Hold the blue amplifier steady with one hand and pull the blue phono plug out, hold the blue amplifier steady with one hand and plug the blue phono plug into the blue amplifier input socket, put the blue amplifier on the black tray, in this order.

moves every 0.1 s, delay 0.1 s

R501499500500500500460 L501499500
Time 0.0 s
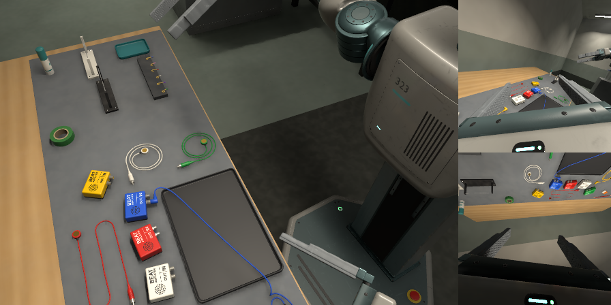C552 R463621431428550451541473413128e546612538 L511645301417507555548459577128e624702253

R501501498500501499460
R499504494499503497460
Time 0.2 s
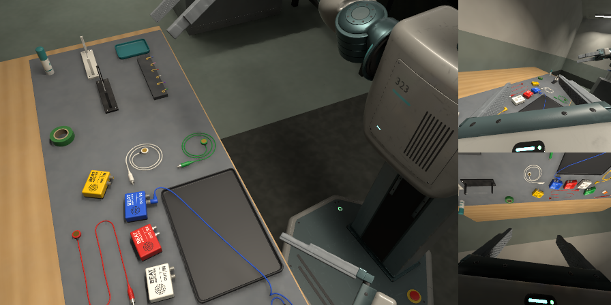C552 R463621431428550451541473413104e546612538 L511645301417507555548459577128e624702253

R497511488499508494482
R494517481498512491500
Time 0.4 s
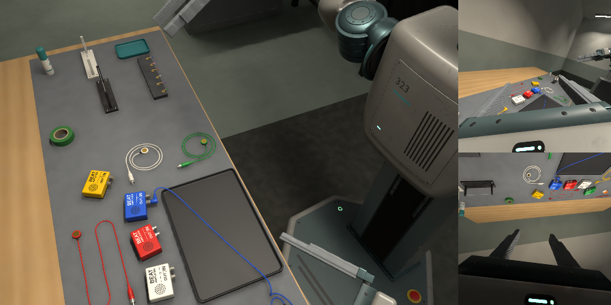C552 R463622430428551452538472412072e544612537 L511644301417507555548459577128e624702253

R492522477497515489500
R490523476497516488500e407549450
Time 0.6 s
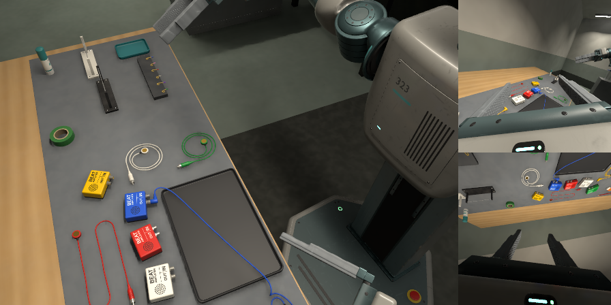C552 R462625427428555457531469410072e535615535 L511645301417507555548459577128e624702253

R491523476497517488500e410545441 Le500500500
R493524475497518487500 L502499500
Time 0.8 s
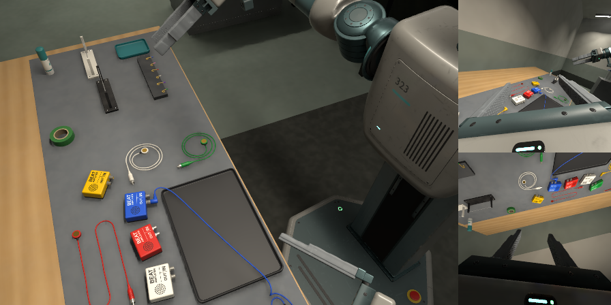C552 R460630423429559462520465408072e520622528 L511645301417507555548459577128e624702253

R493524473497519487500
R493525471498519486500e439514435
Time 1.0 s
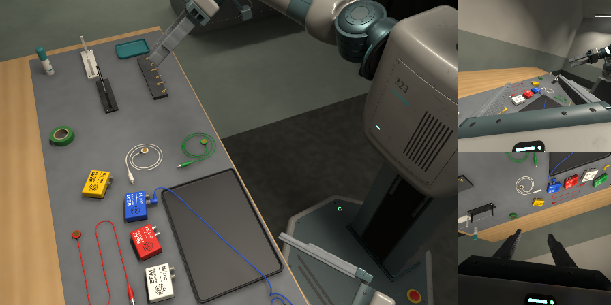C552 R458634419430564468507462408072e506629518 L511645301417507555548459577128e624702253

R493526470498519486500e451502441
R493526471498519486500e462493450
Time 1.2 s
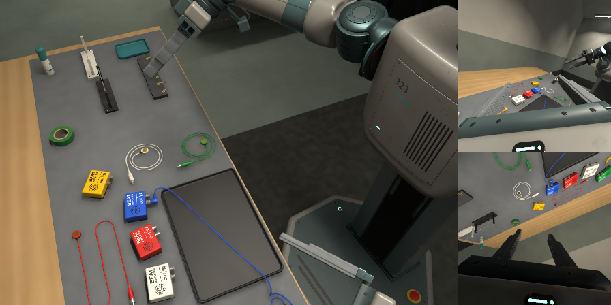C552 R457639414432569475494460408072e495633506 L511645301417507555548459577128e624702253

R493527471497520486500e469489455
R493526472497520486500e474488458 Le502498501
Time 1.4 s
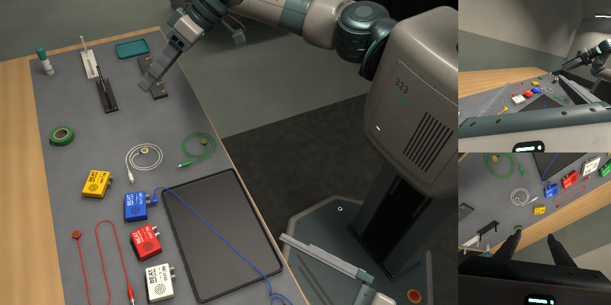C552 R455643409436574481480460410072e488632498 L511645301417507555548459577128e624702253

R493527471497519486500e477487461
R493527471497518486500e481486464 Le499501498
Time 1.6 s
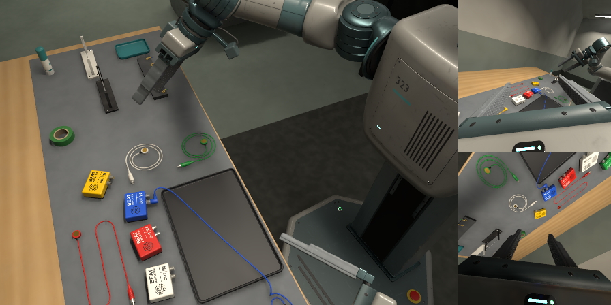C552 R454648404441579487466461414072e483630490 L511645301417507555548459577128e624701254

R493526470497518486500e484485466 Le498501498
R494525471496519486500e486483467
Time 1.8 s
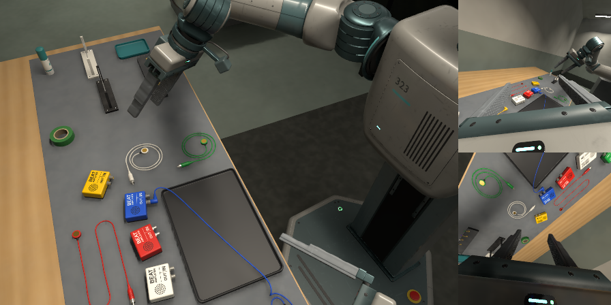C552 R452653399446584492454463419072e479628484 L511645301417507555548459577128e624701253

R494525471496519486500e488482468
R494526470496519487500e489482469
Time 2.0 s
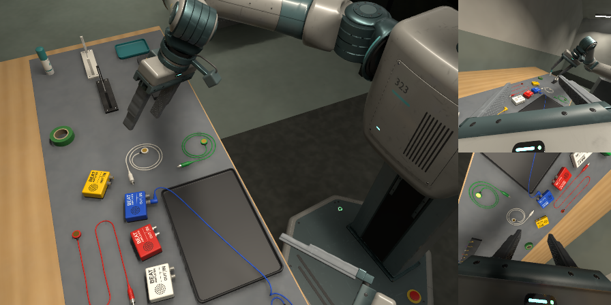C552 R451657394453588496442466426072e477625478 L511645301417507555548459577128e624701253

R494526470496519486500e490484469
R494525470496519486500
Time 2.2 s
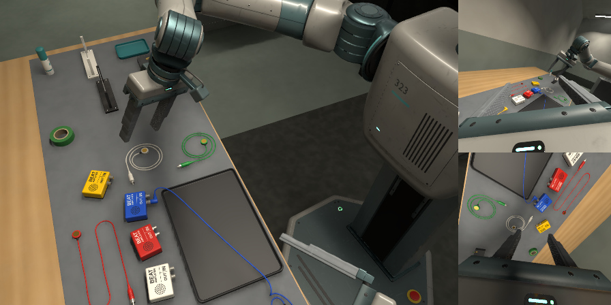C552 R450662389460592499431469434072e475621473 L511645301417507555548459577128e624702253

R494525470496518486500
R494525469496518486500
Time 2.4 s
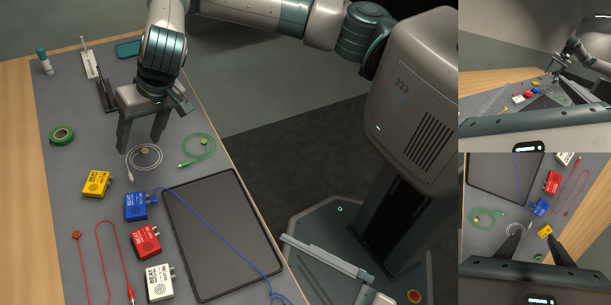C552 R448666383468595501422474443072e473619467 L511645301417507555548459577128e624701253

R494525469496518487500
R495525469496519487500
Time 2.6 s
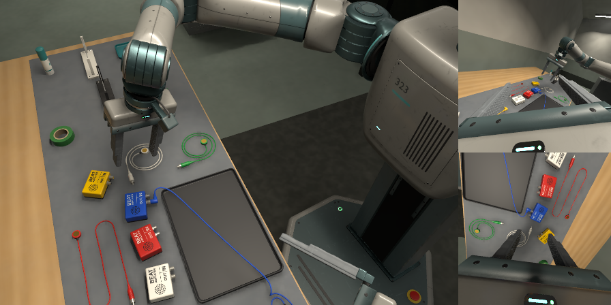C552 R447671378477597502414480452072e471621461 L511645301417507555548459577128e624701253

R495525469496519487500
R495526470496518487500
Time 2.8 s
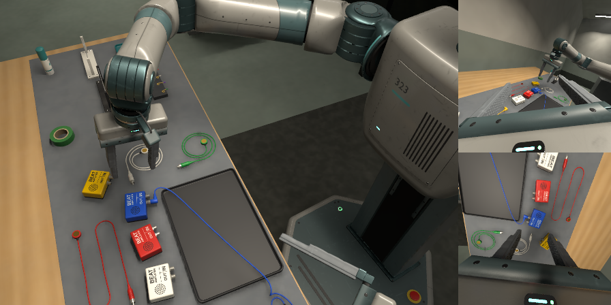C552 R446677371487599502407488465072e469625452 L511645301417507555548459577128e624701253

R495528473497516488500
R496533480498512491500
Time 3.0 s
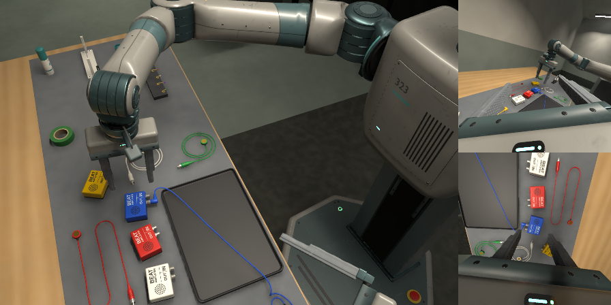C552 R445680368493600502404494473072e469626450 L511645301417507555548459577128e624701253

R498534487498508494500
R500530494
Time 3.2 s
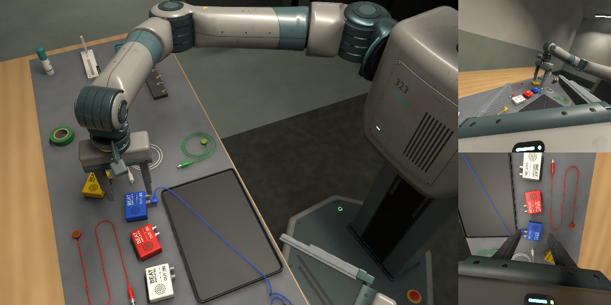C552 R444686364499600501402499480072e469629445 L511645301417507555548459577128e624701253

R500522498
R501512500
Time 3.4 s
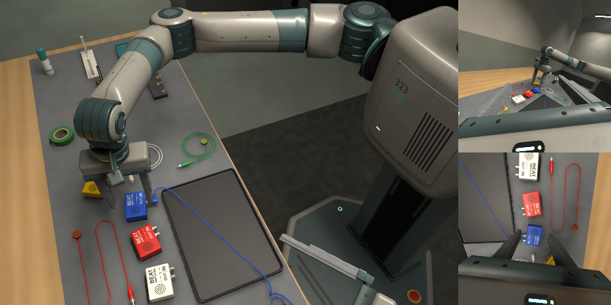C552 R444691363501600500402501482072e469633444 L511645301417507555548459577128e624701253

hold
hold
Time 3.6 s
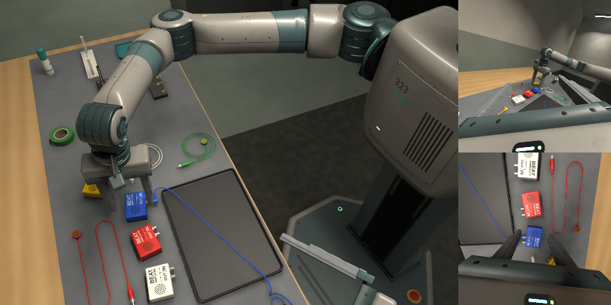C552 R444693363500600500402500482072e469634444 L511645301417507555548459577128e624701253

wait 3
L501499501
R501498501 L502498501
hold
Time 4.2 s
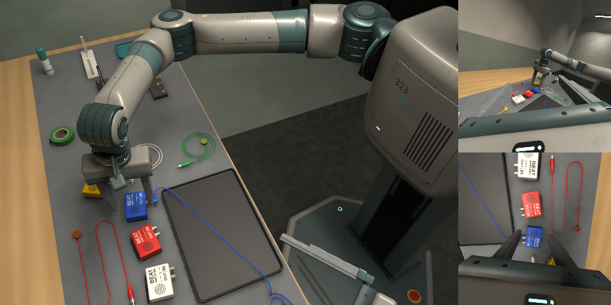C552 R444693363500600500402500482072e469635444 L511645301417507555548459577128e624701253

hold
hold
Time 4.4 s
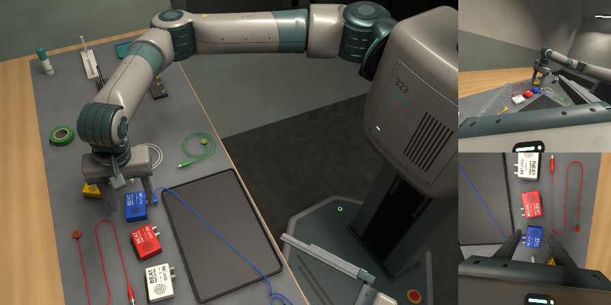C552 R444693363500600500402500482072e469635444 L511644301417507555548459577128e624701253

R501504501 L501499501
R501510501
R501517501e500505498
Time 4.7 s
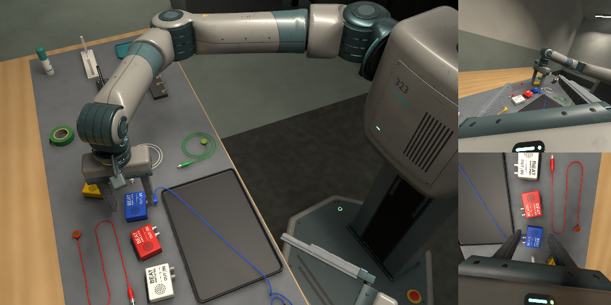C552 R444693363500600500402500482072e469635444 L511644301417507555548459577128e624701253

R501521501e501509500
R500523501500500501500e501510500
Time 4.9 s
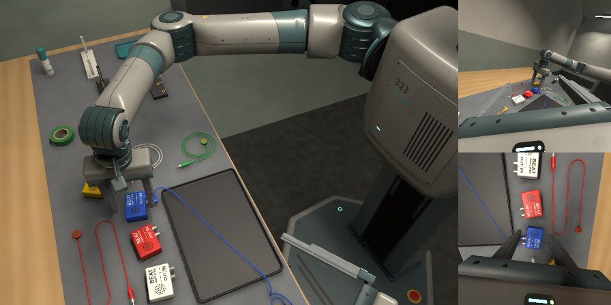C552 R444696363500600500402500482072e469636444 L511644301417507555548459577128e624701253

R501522501
R501519501
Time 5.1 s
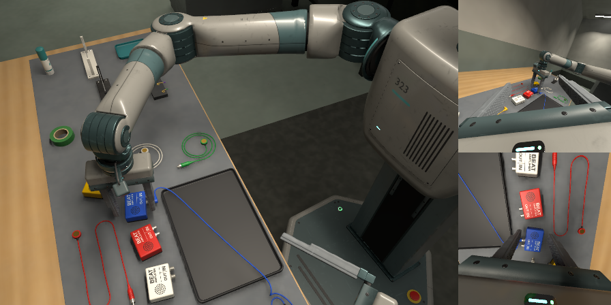C552 R444701363500600500402500482072e469638445 L511644301417507555548459577128e625701253

R501513500
R501507500
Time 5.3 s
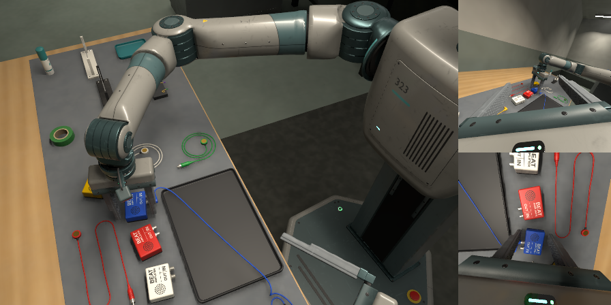C552 R444704363500600500402500482072e469639445 L511644301417507555548459577128e625701253

L501499501
hold
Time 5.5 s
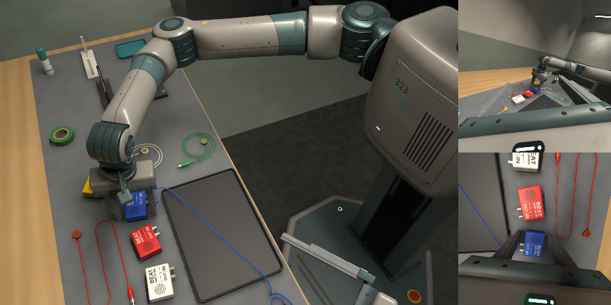C552 R444706363499600500402500482072e469640445 L511644301417507555548459577128e624701253

R501499501500500500460
R500499501500500500460
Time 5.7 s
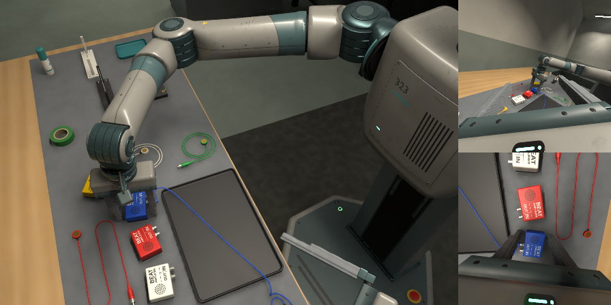C552 R444706363499600500402499482072e469640445 L511644301417507555548459577128e624701253

R500499501500500500460
R501499501500500500490
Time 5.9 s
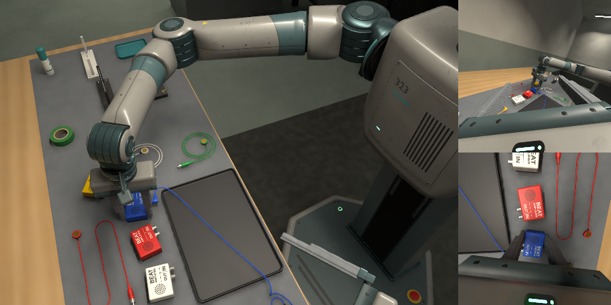C552 R444706363499600500402499482049e469640445 L511644301417507555548459577128e624701253

R501498500500500500490 L501499501500500500460
R501493500500500500490 L500501505502499498460
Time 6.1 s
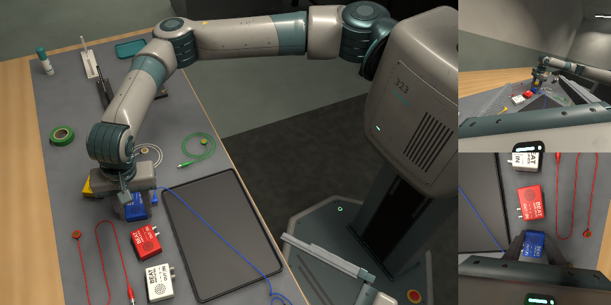C552 R444706363499600500402500482049e469640445 L511644301417507555548459577128e624701253

R501486500 L498504510504499496460
R502476500500501499500 L496509518508498491460
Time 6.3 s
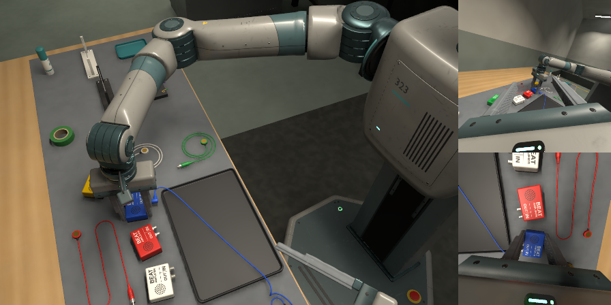C552 R444706363500600500402500482049e469640445 L511645301417507555548458577088e624701253

R505469500499503499500 L494514524511497488460
R510468499499507497500 L492517530514496485481
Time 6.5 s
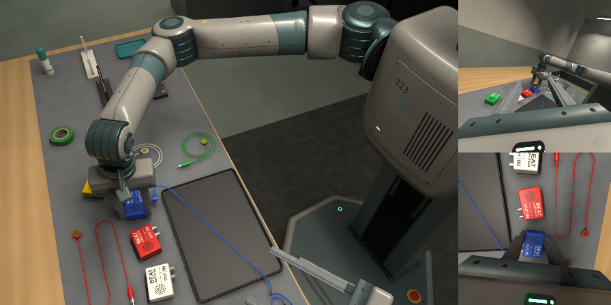C552 R444702363500600500402500482049e469639444 L511646304417509555545453576055e623702254

R517473498498512495500 L491518533516495484500
R522480496498516492500 L491519534516495482500
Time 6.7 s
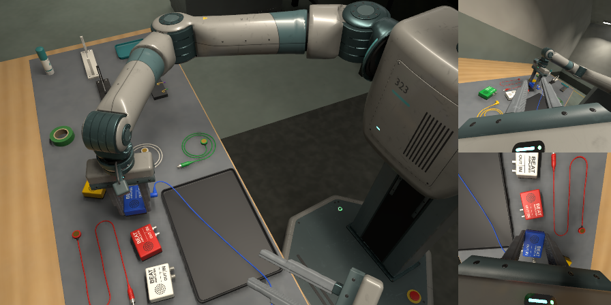C552 R445697363501600499401501485049e469636445 L509649308416511554539444573036e620704256

R526485495497519491500 L491519534516495482500
R528488494497521490500 L491519533516495482500
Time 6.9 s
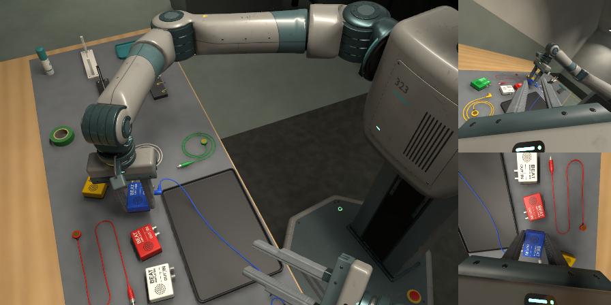C552 R449693362504600498400504494049e469635445 L507652314416515553531433568036e616707260

R529488494496521490500e501502507 L492519534516496483500
R528488494496521490500e501502508 L492519534516496483500
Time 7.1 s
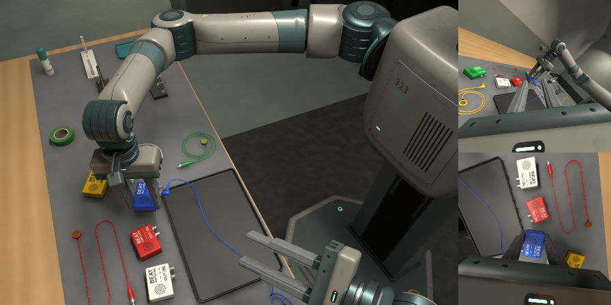C552 R453691361509599495401510506049e469636446 L506656320416519552521424562036e611709265

R528488494496521490500e501502509 L492519534516496483500
R528489494497522490500e501503508 L492519534516495482500
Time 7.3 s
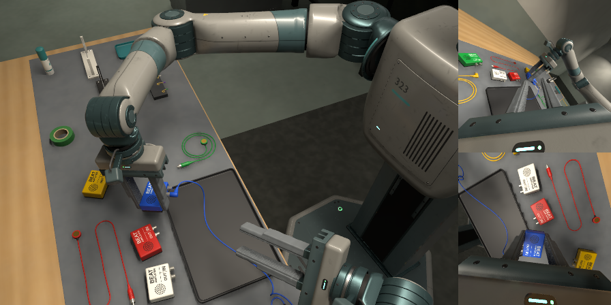C552 R458689360514599491403516518049e469636447 L504659326417522552512417555036e606712270

R528489493497521490500 L492519534515495482500
R527488493497521491500 L492519534515495482500
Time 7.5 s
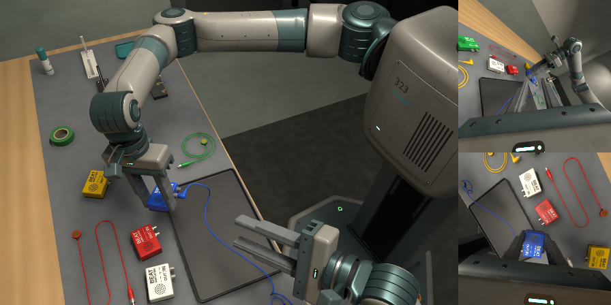C552 R462688359518597487407521530049e469636449 L503663331418525552502412547036e602715276

R526489494497519491500 L492519534515496483500
R521490495497516493500 L490518532513496485500
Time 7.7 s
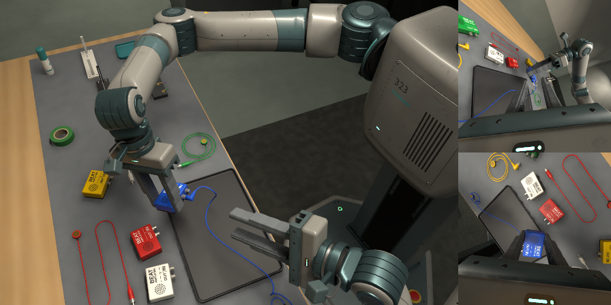C552 R467686358522596483413527541049e470637451 L501666337420529552491408538036e597717282

R515493496498511494500 L487516529511497488500
R509495497 L483514524
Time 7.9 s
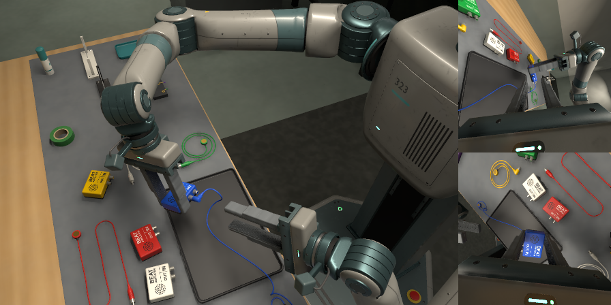C552 R471684357524595479419532549049e470637453 L499669343422532553481406530036e594719289

R505497499499503498500 L481512519503499496500
L483508514
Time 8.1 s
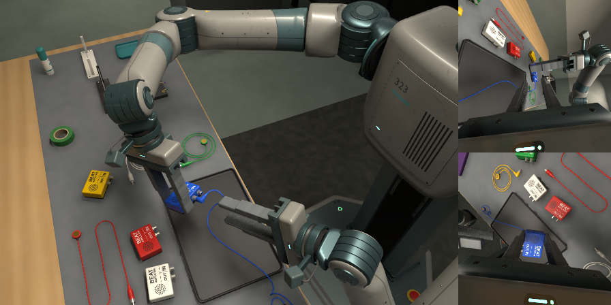C552 R473684356526594477422534553049e470638454 L496673348423534554475406524036e591720296

L488505510
L494502505
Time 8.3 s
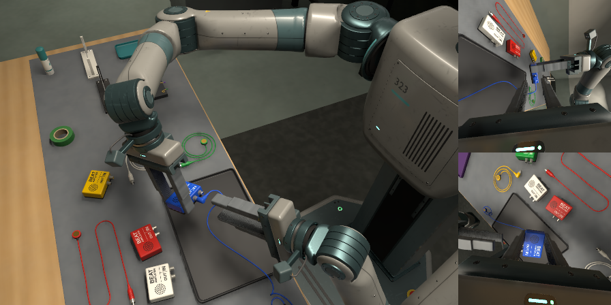C552 R473683356526594476423535553049e470638454 L493674350423535553474406524036e590720297

hold
hold
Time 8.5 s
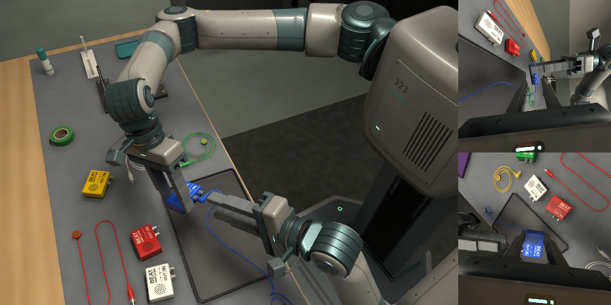C552 R473683356526594476423535553049e470638454 L491675352423535553474407524036e589720298

L501499500
hold
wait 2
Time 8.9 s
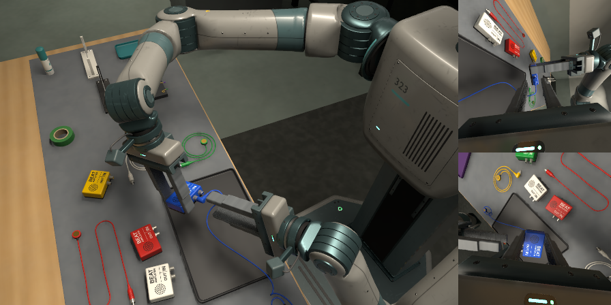C552 R473683356526594476423535553049e470638454 L491675352423535553474406524036e589720298

hold
R502499498 L502499499
L502499498
hold
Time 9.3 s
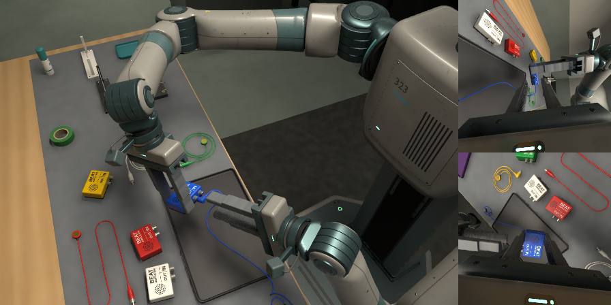C552 R473683356526594476423535553049e470638454 L491675352423535553474406524036e589720298

hold
hold
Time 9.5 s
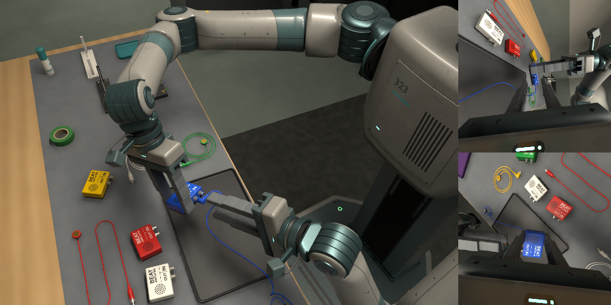C552 R473684356526594476423535553049e470638454 L491675351423535553474406524036e589720298

hold
L499500501
L497501503
L493502506
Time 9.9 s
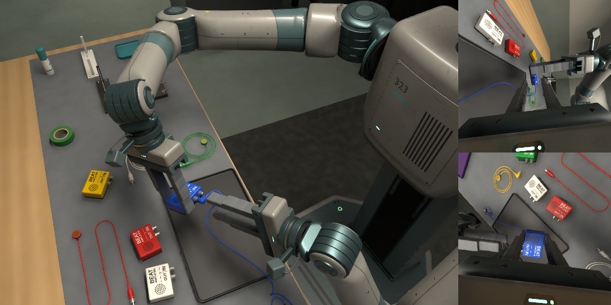C552 R473684356526594476423535553049e470638454 L491675351423535553474406524036e589720298

L491504508
L488505509
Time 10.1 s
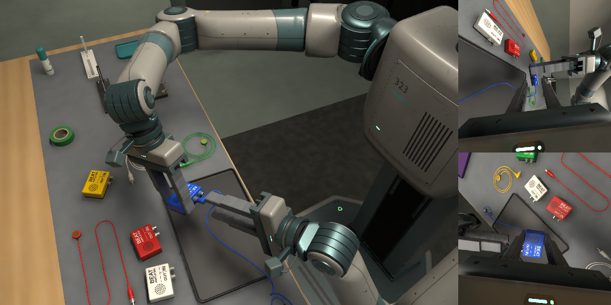C552 R473684356526594476423535553049e470638454 L490675352423535553474406524036e588720299

L488505509
L490504507
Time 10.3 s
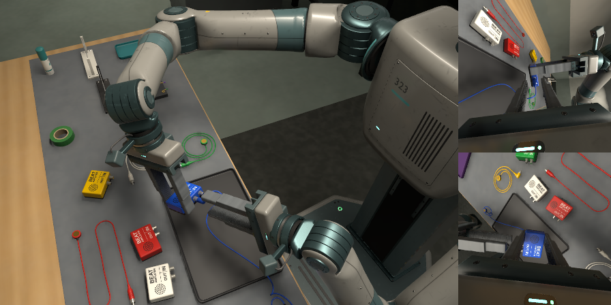C552 R473684356526594476423535553049e470638454 L488676354423535553474406524036e588720301

L493503505501499501500
hold
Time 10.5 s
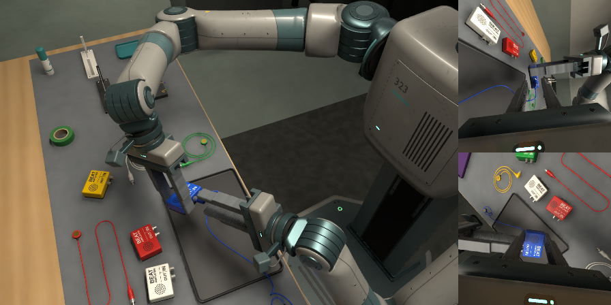C552 R473684356526594476423535553049e470638454 L486677355423535553474407524036e587720302

hold
L501499500500500500500
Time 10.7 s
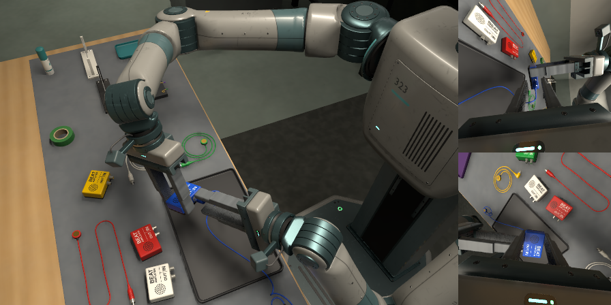C552 R473684356526594476423535553049e470638454 L485678356423534553475406524036e587721303

L501499500500500500464
hold
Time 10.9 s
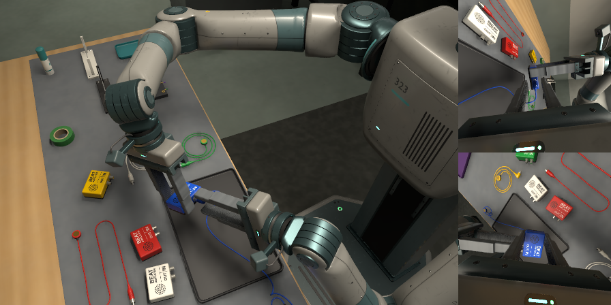C552 R473684356526594476423535553049e470638454 L485678356422534553475406523036e587721303

hold
hold
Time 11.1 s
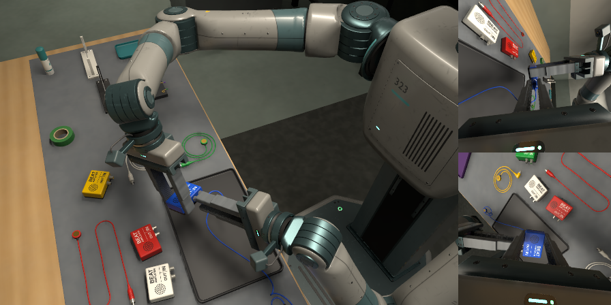C552 R473684356526594476423535553049e470638454 L484678356422534553475406523010e587721303

L502499499
L504498498
L507496496
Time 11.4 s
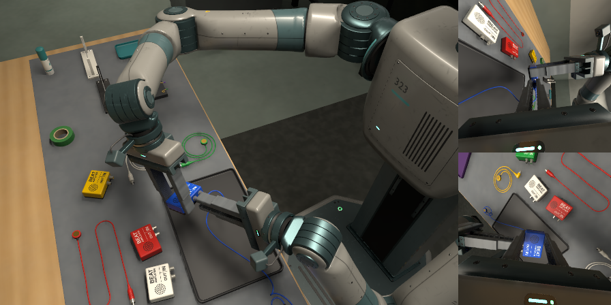C552 R473684356526594476423535553049e470638454 L484678356422534553475406523010e587721304

L511495494
L514493492
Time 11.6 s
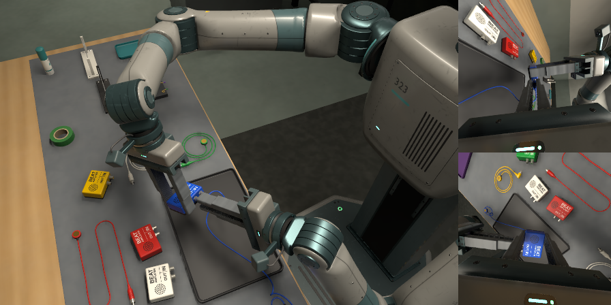C552 R473683355526593476423536553049e470638454 L485677355422534553475406523010e587721303

L515493490
L514493491
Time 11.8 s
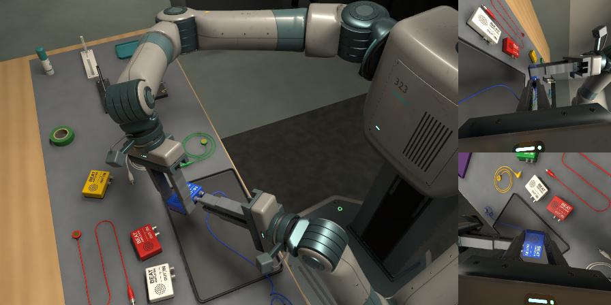C552 R473684356526593476423535553049e470638454 L487676354422534553475406523010e588721302

L512496496
L510497502
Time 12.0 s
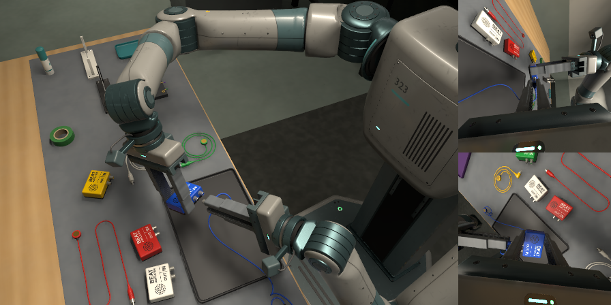C552 R473684356526594476423535553049e470638454 L489676353422534553475406523010e589721301

L507499508
L505500512
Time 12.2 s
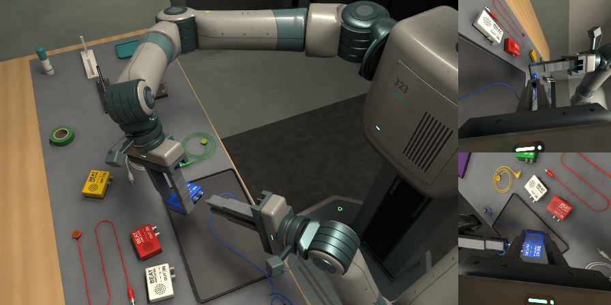C552 R473684356526594476423535553049e470638454 L491675353422534553475406523010e589721300

L501502512
L498502510
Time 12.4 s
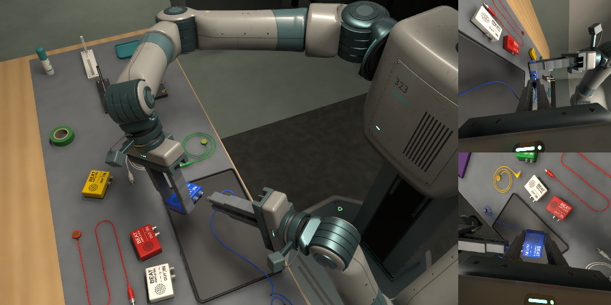C552 R473684356526594476423535553049e470638454 L491676355422534553475406523010e589722302

hold
L499500503
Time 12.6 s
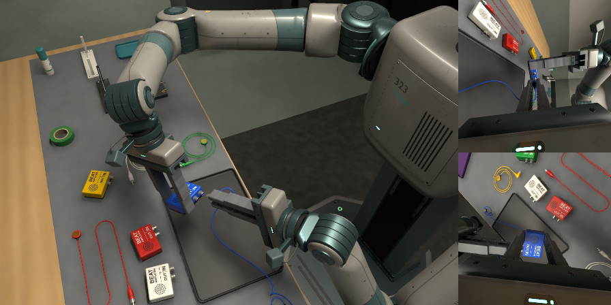C552 R473684356526594476423535553049e470638454 L491676357422534553475406523010e589722303

hold
hold
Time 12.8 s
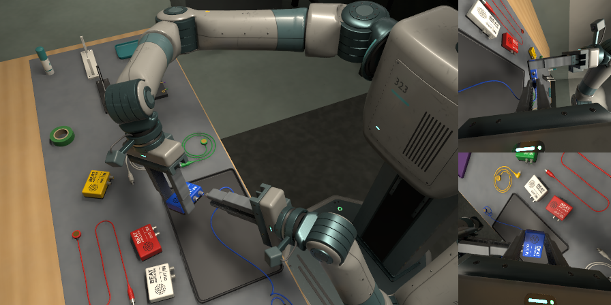C552 R473684356526594476423535553049e470638454 L490676357422534553475406523010e589722304

hold
L499500501500501499500
L497501502499501499500
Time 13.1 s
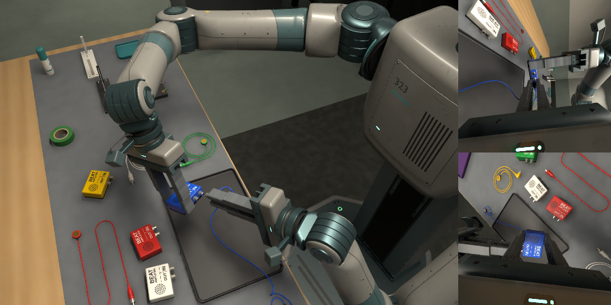C552 R473684356526594476423535553049e470638454 L490676357422534553475406523010e589722304

L494502504
L493503505
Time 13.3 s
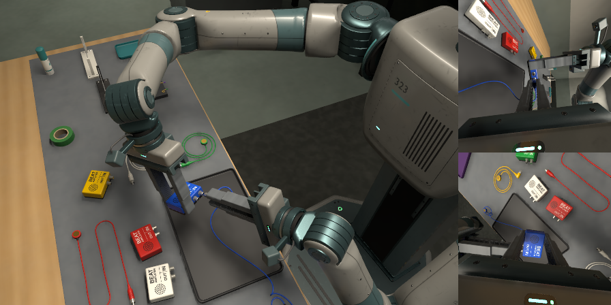C552 R473684356526594476423535553049e470638454 L490677358423535553474406524010e588722304

L492503506
R502498499500500500500 L492503506
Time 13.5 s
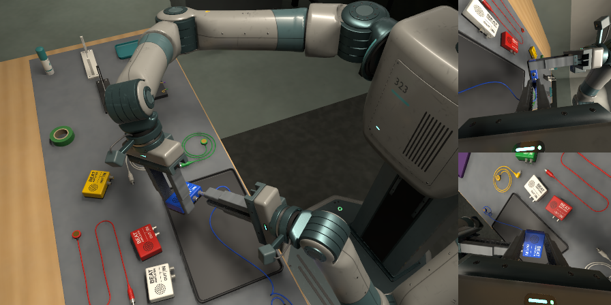C552 R472684356525594476423535553049e470638454 L488677359423536553474407525010e587721305

L492503506
L492503506
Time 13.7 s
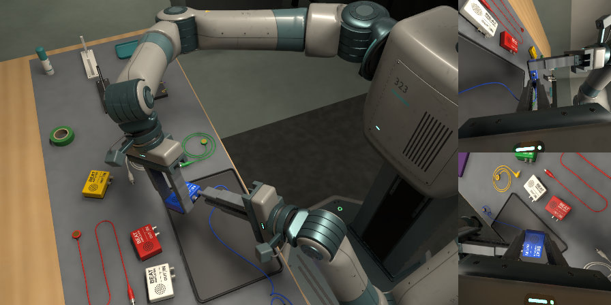C552 R472684356525594476422534553049e470638454 L487678360423536553474407525010e587721305

L493503505
hold
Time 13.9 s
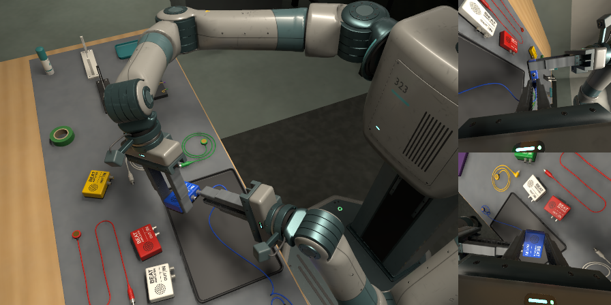C552 R471684357524594477422533552049e470638454 L486678360423536553474407525010e586721306

hold
hold
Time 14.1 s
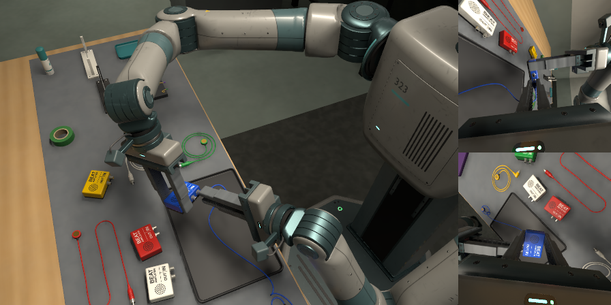C552 R472684356524594476422533553049e470638454 L486679360424536554474407525010e586721306

hold
L501499501
L503498499
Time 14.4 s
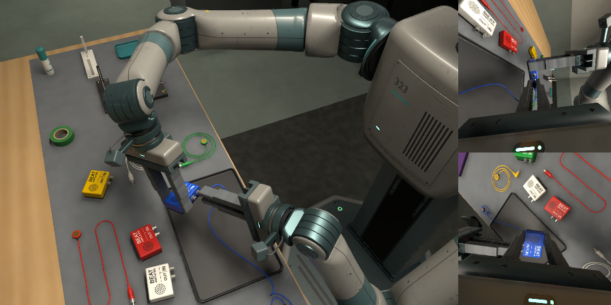C552 R472684356524594477422533553049e470638454 L486679360423536553474407525010e586721306

L505497497
L506497496
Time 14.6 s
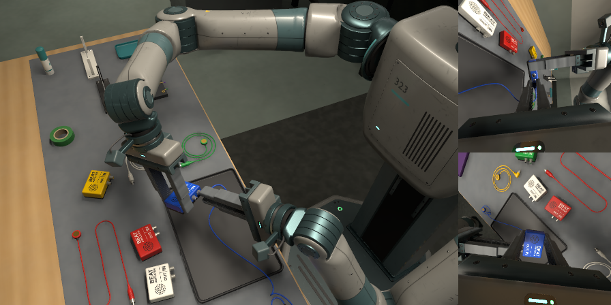C552 R472684356525594476422534553049e470638454 L486678360423536553474407525010e586721306

hold
L504498498
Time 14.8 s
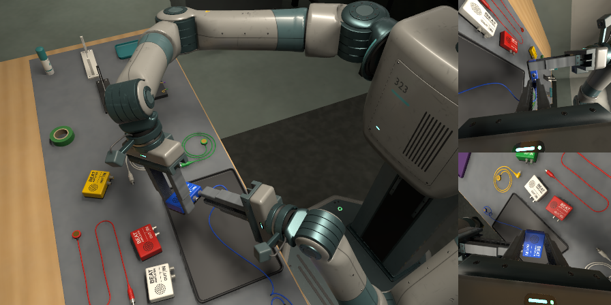C552 R473683356526594476423535553049e470638454 L487678360423536553474407525010e587721306

hold
hold
L502498499500500500524
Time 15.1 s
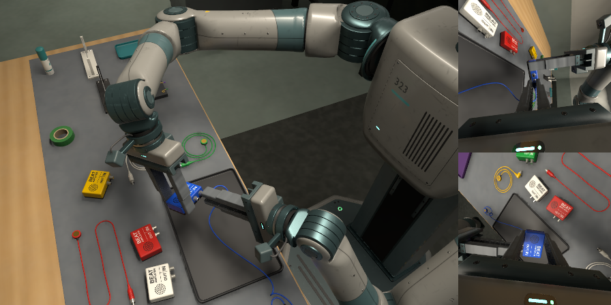C552 R473683356526594476423535553049e470638454 L487678359423536553474407525010e587721306

hold
hold
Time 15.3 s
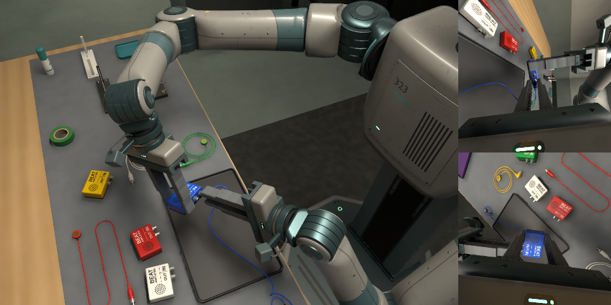C552 R473683356526594476423535553049e470638454 L487678359423536553474407525030e587721306

hold
L504498498
L509496495
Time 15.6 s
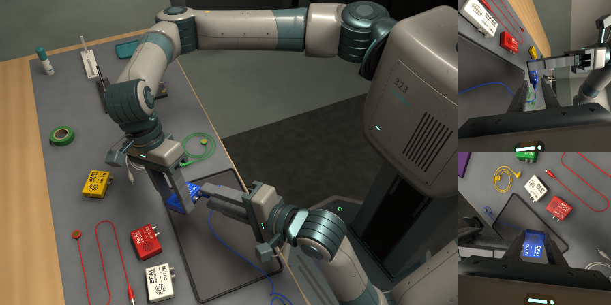C552 R473684356526594476423535553049e470638454 L487678359423536553474407525034e587721305

R502500501501500501500 L517490489
R502503502503500503500 L526482483
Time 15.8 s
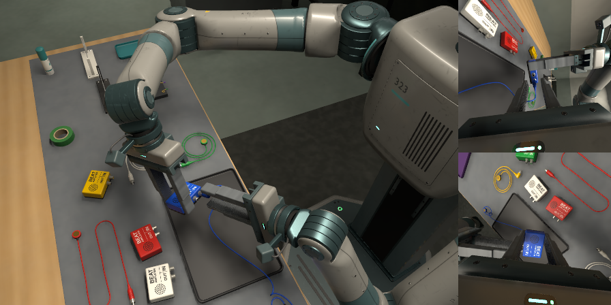C552 R473684356526594476423535553049e470638454 L489677358423536553474407525034e587721304

R503509505505501506500 L531473479
R503516508508501509500 L533463478e490485472
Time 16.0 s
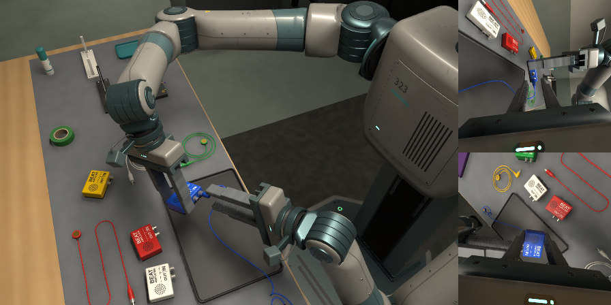C552 R473684356525594477422533554049e470638454 L492675356423536553474407525034e588721303

R503522512511501512500 L528462481e484482473
R504525514513502513500 L522467486e483482478
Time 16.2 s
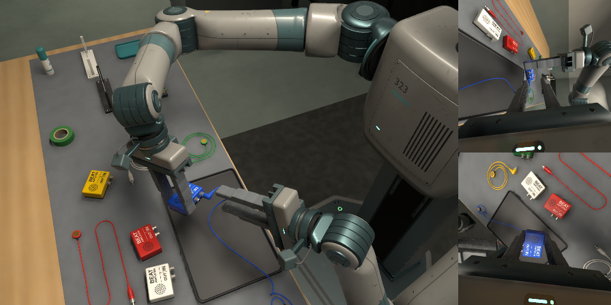C552 R473687357520596480421528555049e470637453 L497670353423535553474407524034e587719299

R504526515513502513500 L514477491e487488486
R505526516512502512500 Le493493492
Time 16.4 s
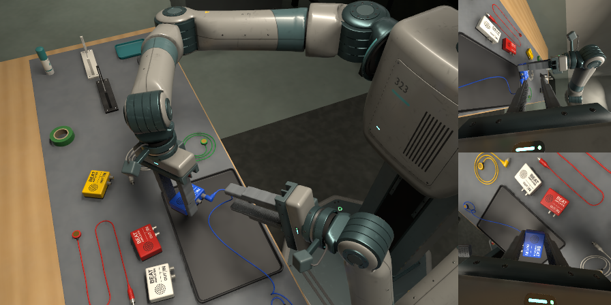C552 R474691360513598488420517558049e470637452 L501664350423535553474407524034e584716294

R506525515509501509500
R507523514506500506500
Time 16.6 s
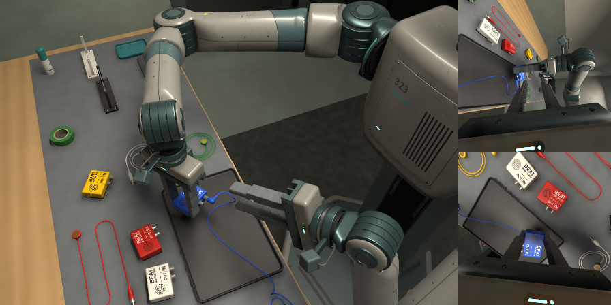C552 R474697363504600496420505560049e470638450 L503661349423536553474407524034e582714293

R507519511
R506515509
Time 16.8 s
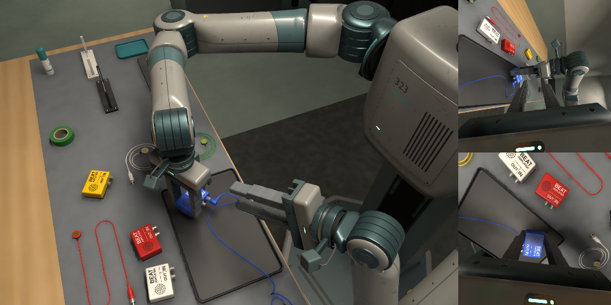C552 R475701365500600499420501560049e470639450 L503661349423536553474407525034e582714293

R504511506
R503507504
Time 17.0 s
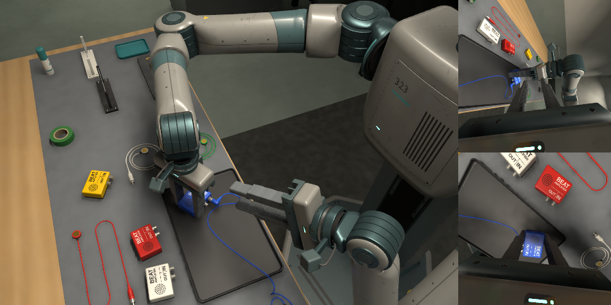C552 R476703366500600500420500560049e470640451 L503661349423536553474407525034e582714293

R502503502
hold
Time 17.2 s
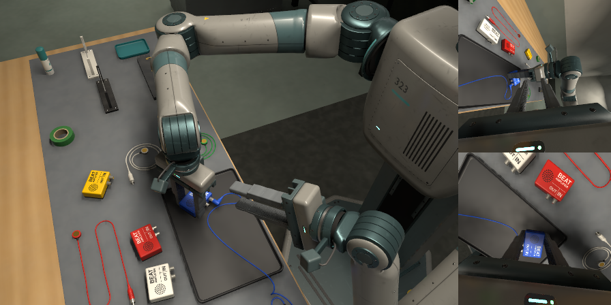C552 R476705367500600500420500560049e470641452 L503661349423536553474407525034e582714293

hold
R502500500500500500523
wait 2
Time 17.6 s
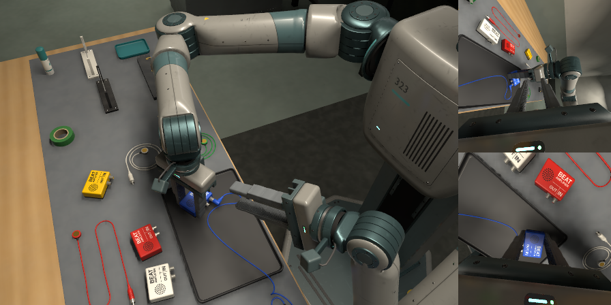C552 R477705367500600500420500560049e470641452 L503661349423536553474407525034e582714293

hold
hold
hold
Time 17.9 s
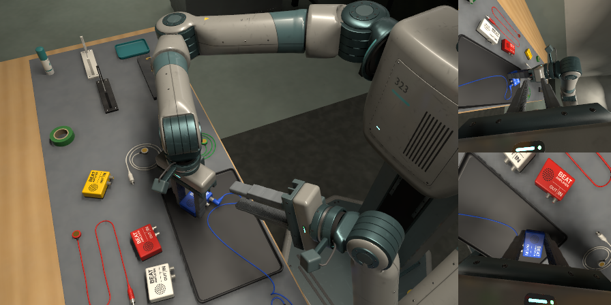C552 R477705367500600500420500560051e470641452 L503661349423536553474407525034e582714293

hold
hold
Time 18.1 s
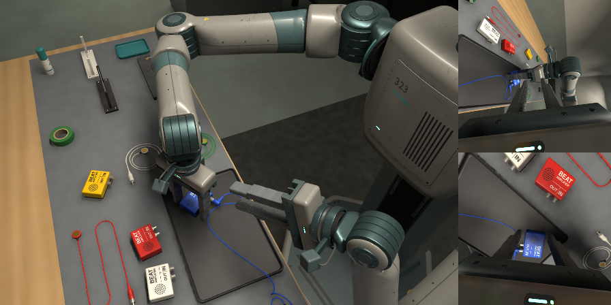C552 R477705368500600500420500560072e470641452 L503661349423536553474407525034e582714293

R501495500
R501488500
R501475500
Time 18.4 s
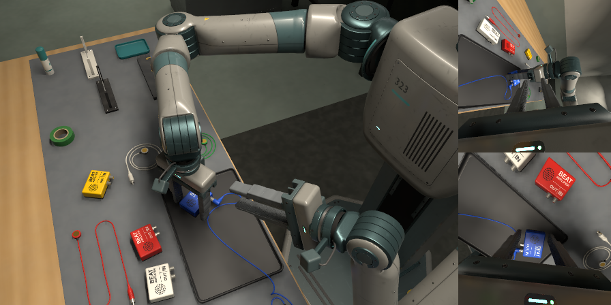C552 R477705368500600500420500560072e470641452 L503661349423536553474407525034e582714293

R501460499e497476499
R501448500e497470498
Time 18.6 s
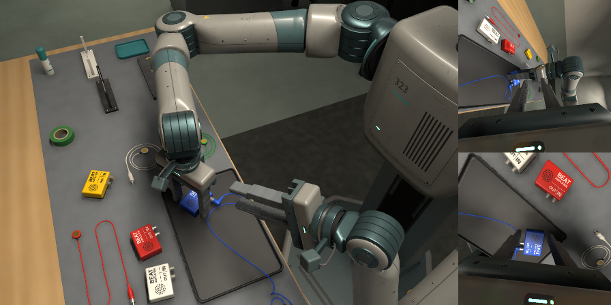C552 R477702368500600500420500560072e470640452 L503661349423536553474407525034e582714293

R501442500
R502447500
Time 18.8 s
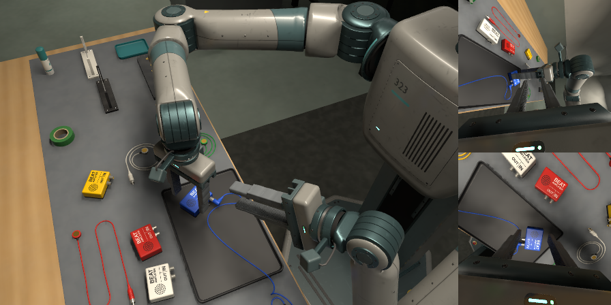C552 R477694368500600500420500560072e469635452 L503661349423536553474407525034e581714292

R502459500500500500500
R502473500
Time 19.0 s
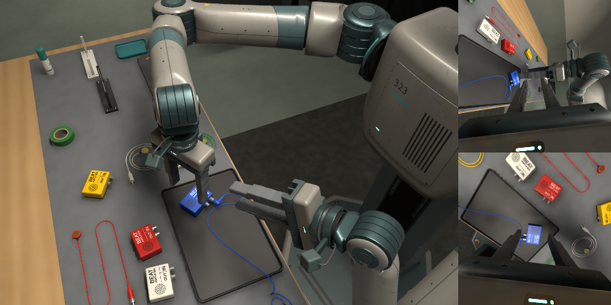C552 R477684368500600500420500560072e469629451 L503661349423536553474407525034e581714292

R501486500
hold
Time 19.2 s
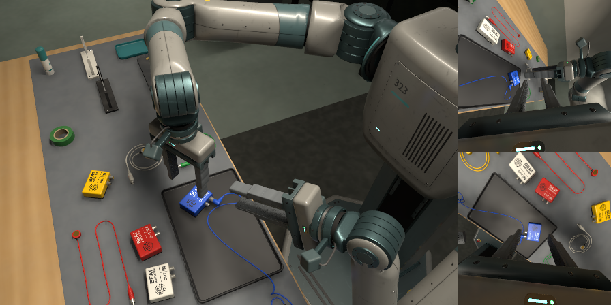C552 R477679368500600500420500560072e469627451 L503661349423536553474407525034e581714292

hold
hold
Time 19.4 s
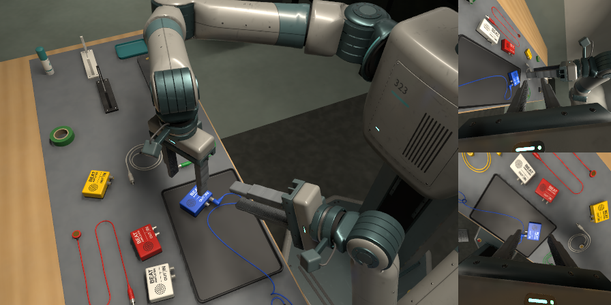C552 R477678368500600500420500560072e469626451 L503661349423536553474407525034e581714292

hold
hold
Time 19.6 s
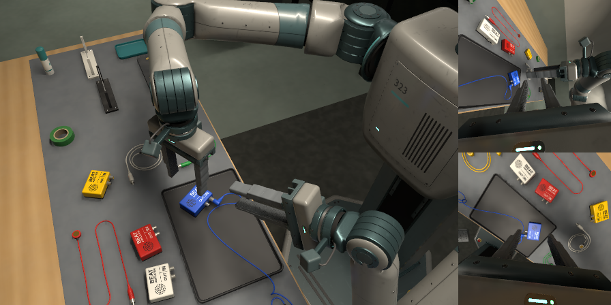C552 R477678368500600500420500560072e469626451 L503661349423536553474407525034e581714292

hold
hold
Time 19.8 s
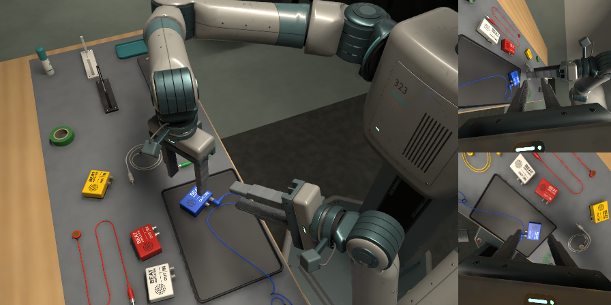C552 R477678368500600500420500560072e469626451 L503661349423536553474407525034e581714292

hold
hold
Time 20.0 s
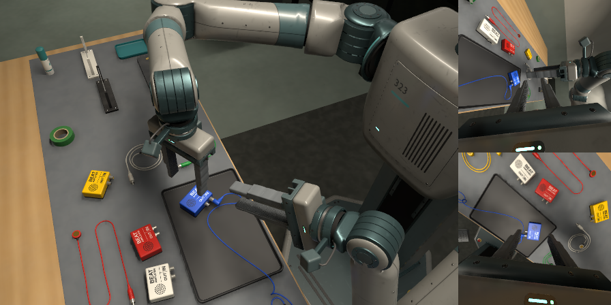C552 R477678368500600500420500560072e469626450 L503661349423536553474407525034e581714292

hold
hold
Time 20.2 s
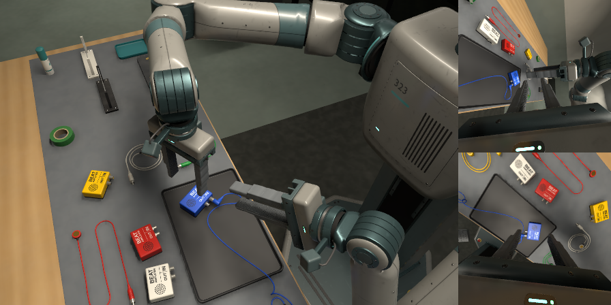C552 R477678368500600500420500560072e469626450 L503661349423536553474407525034e581714292

done
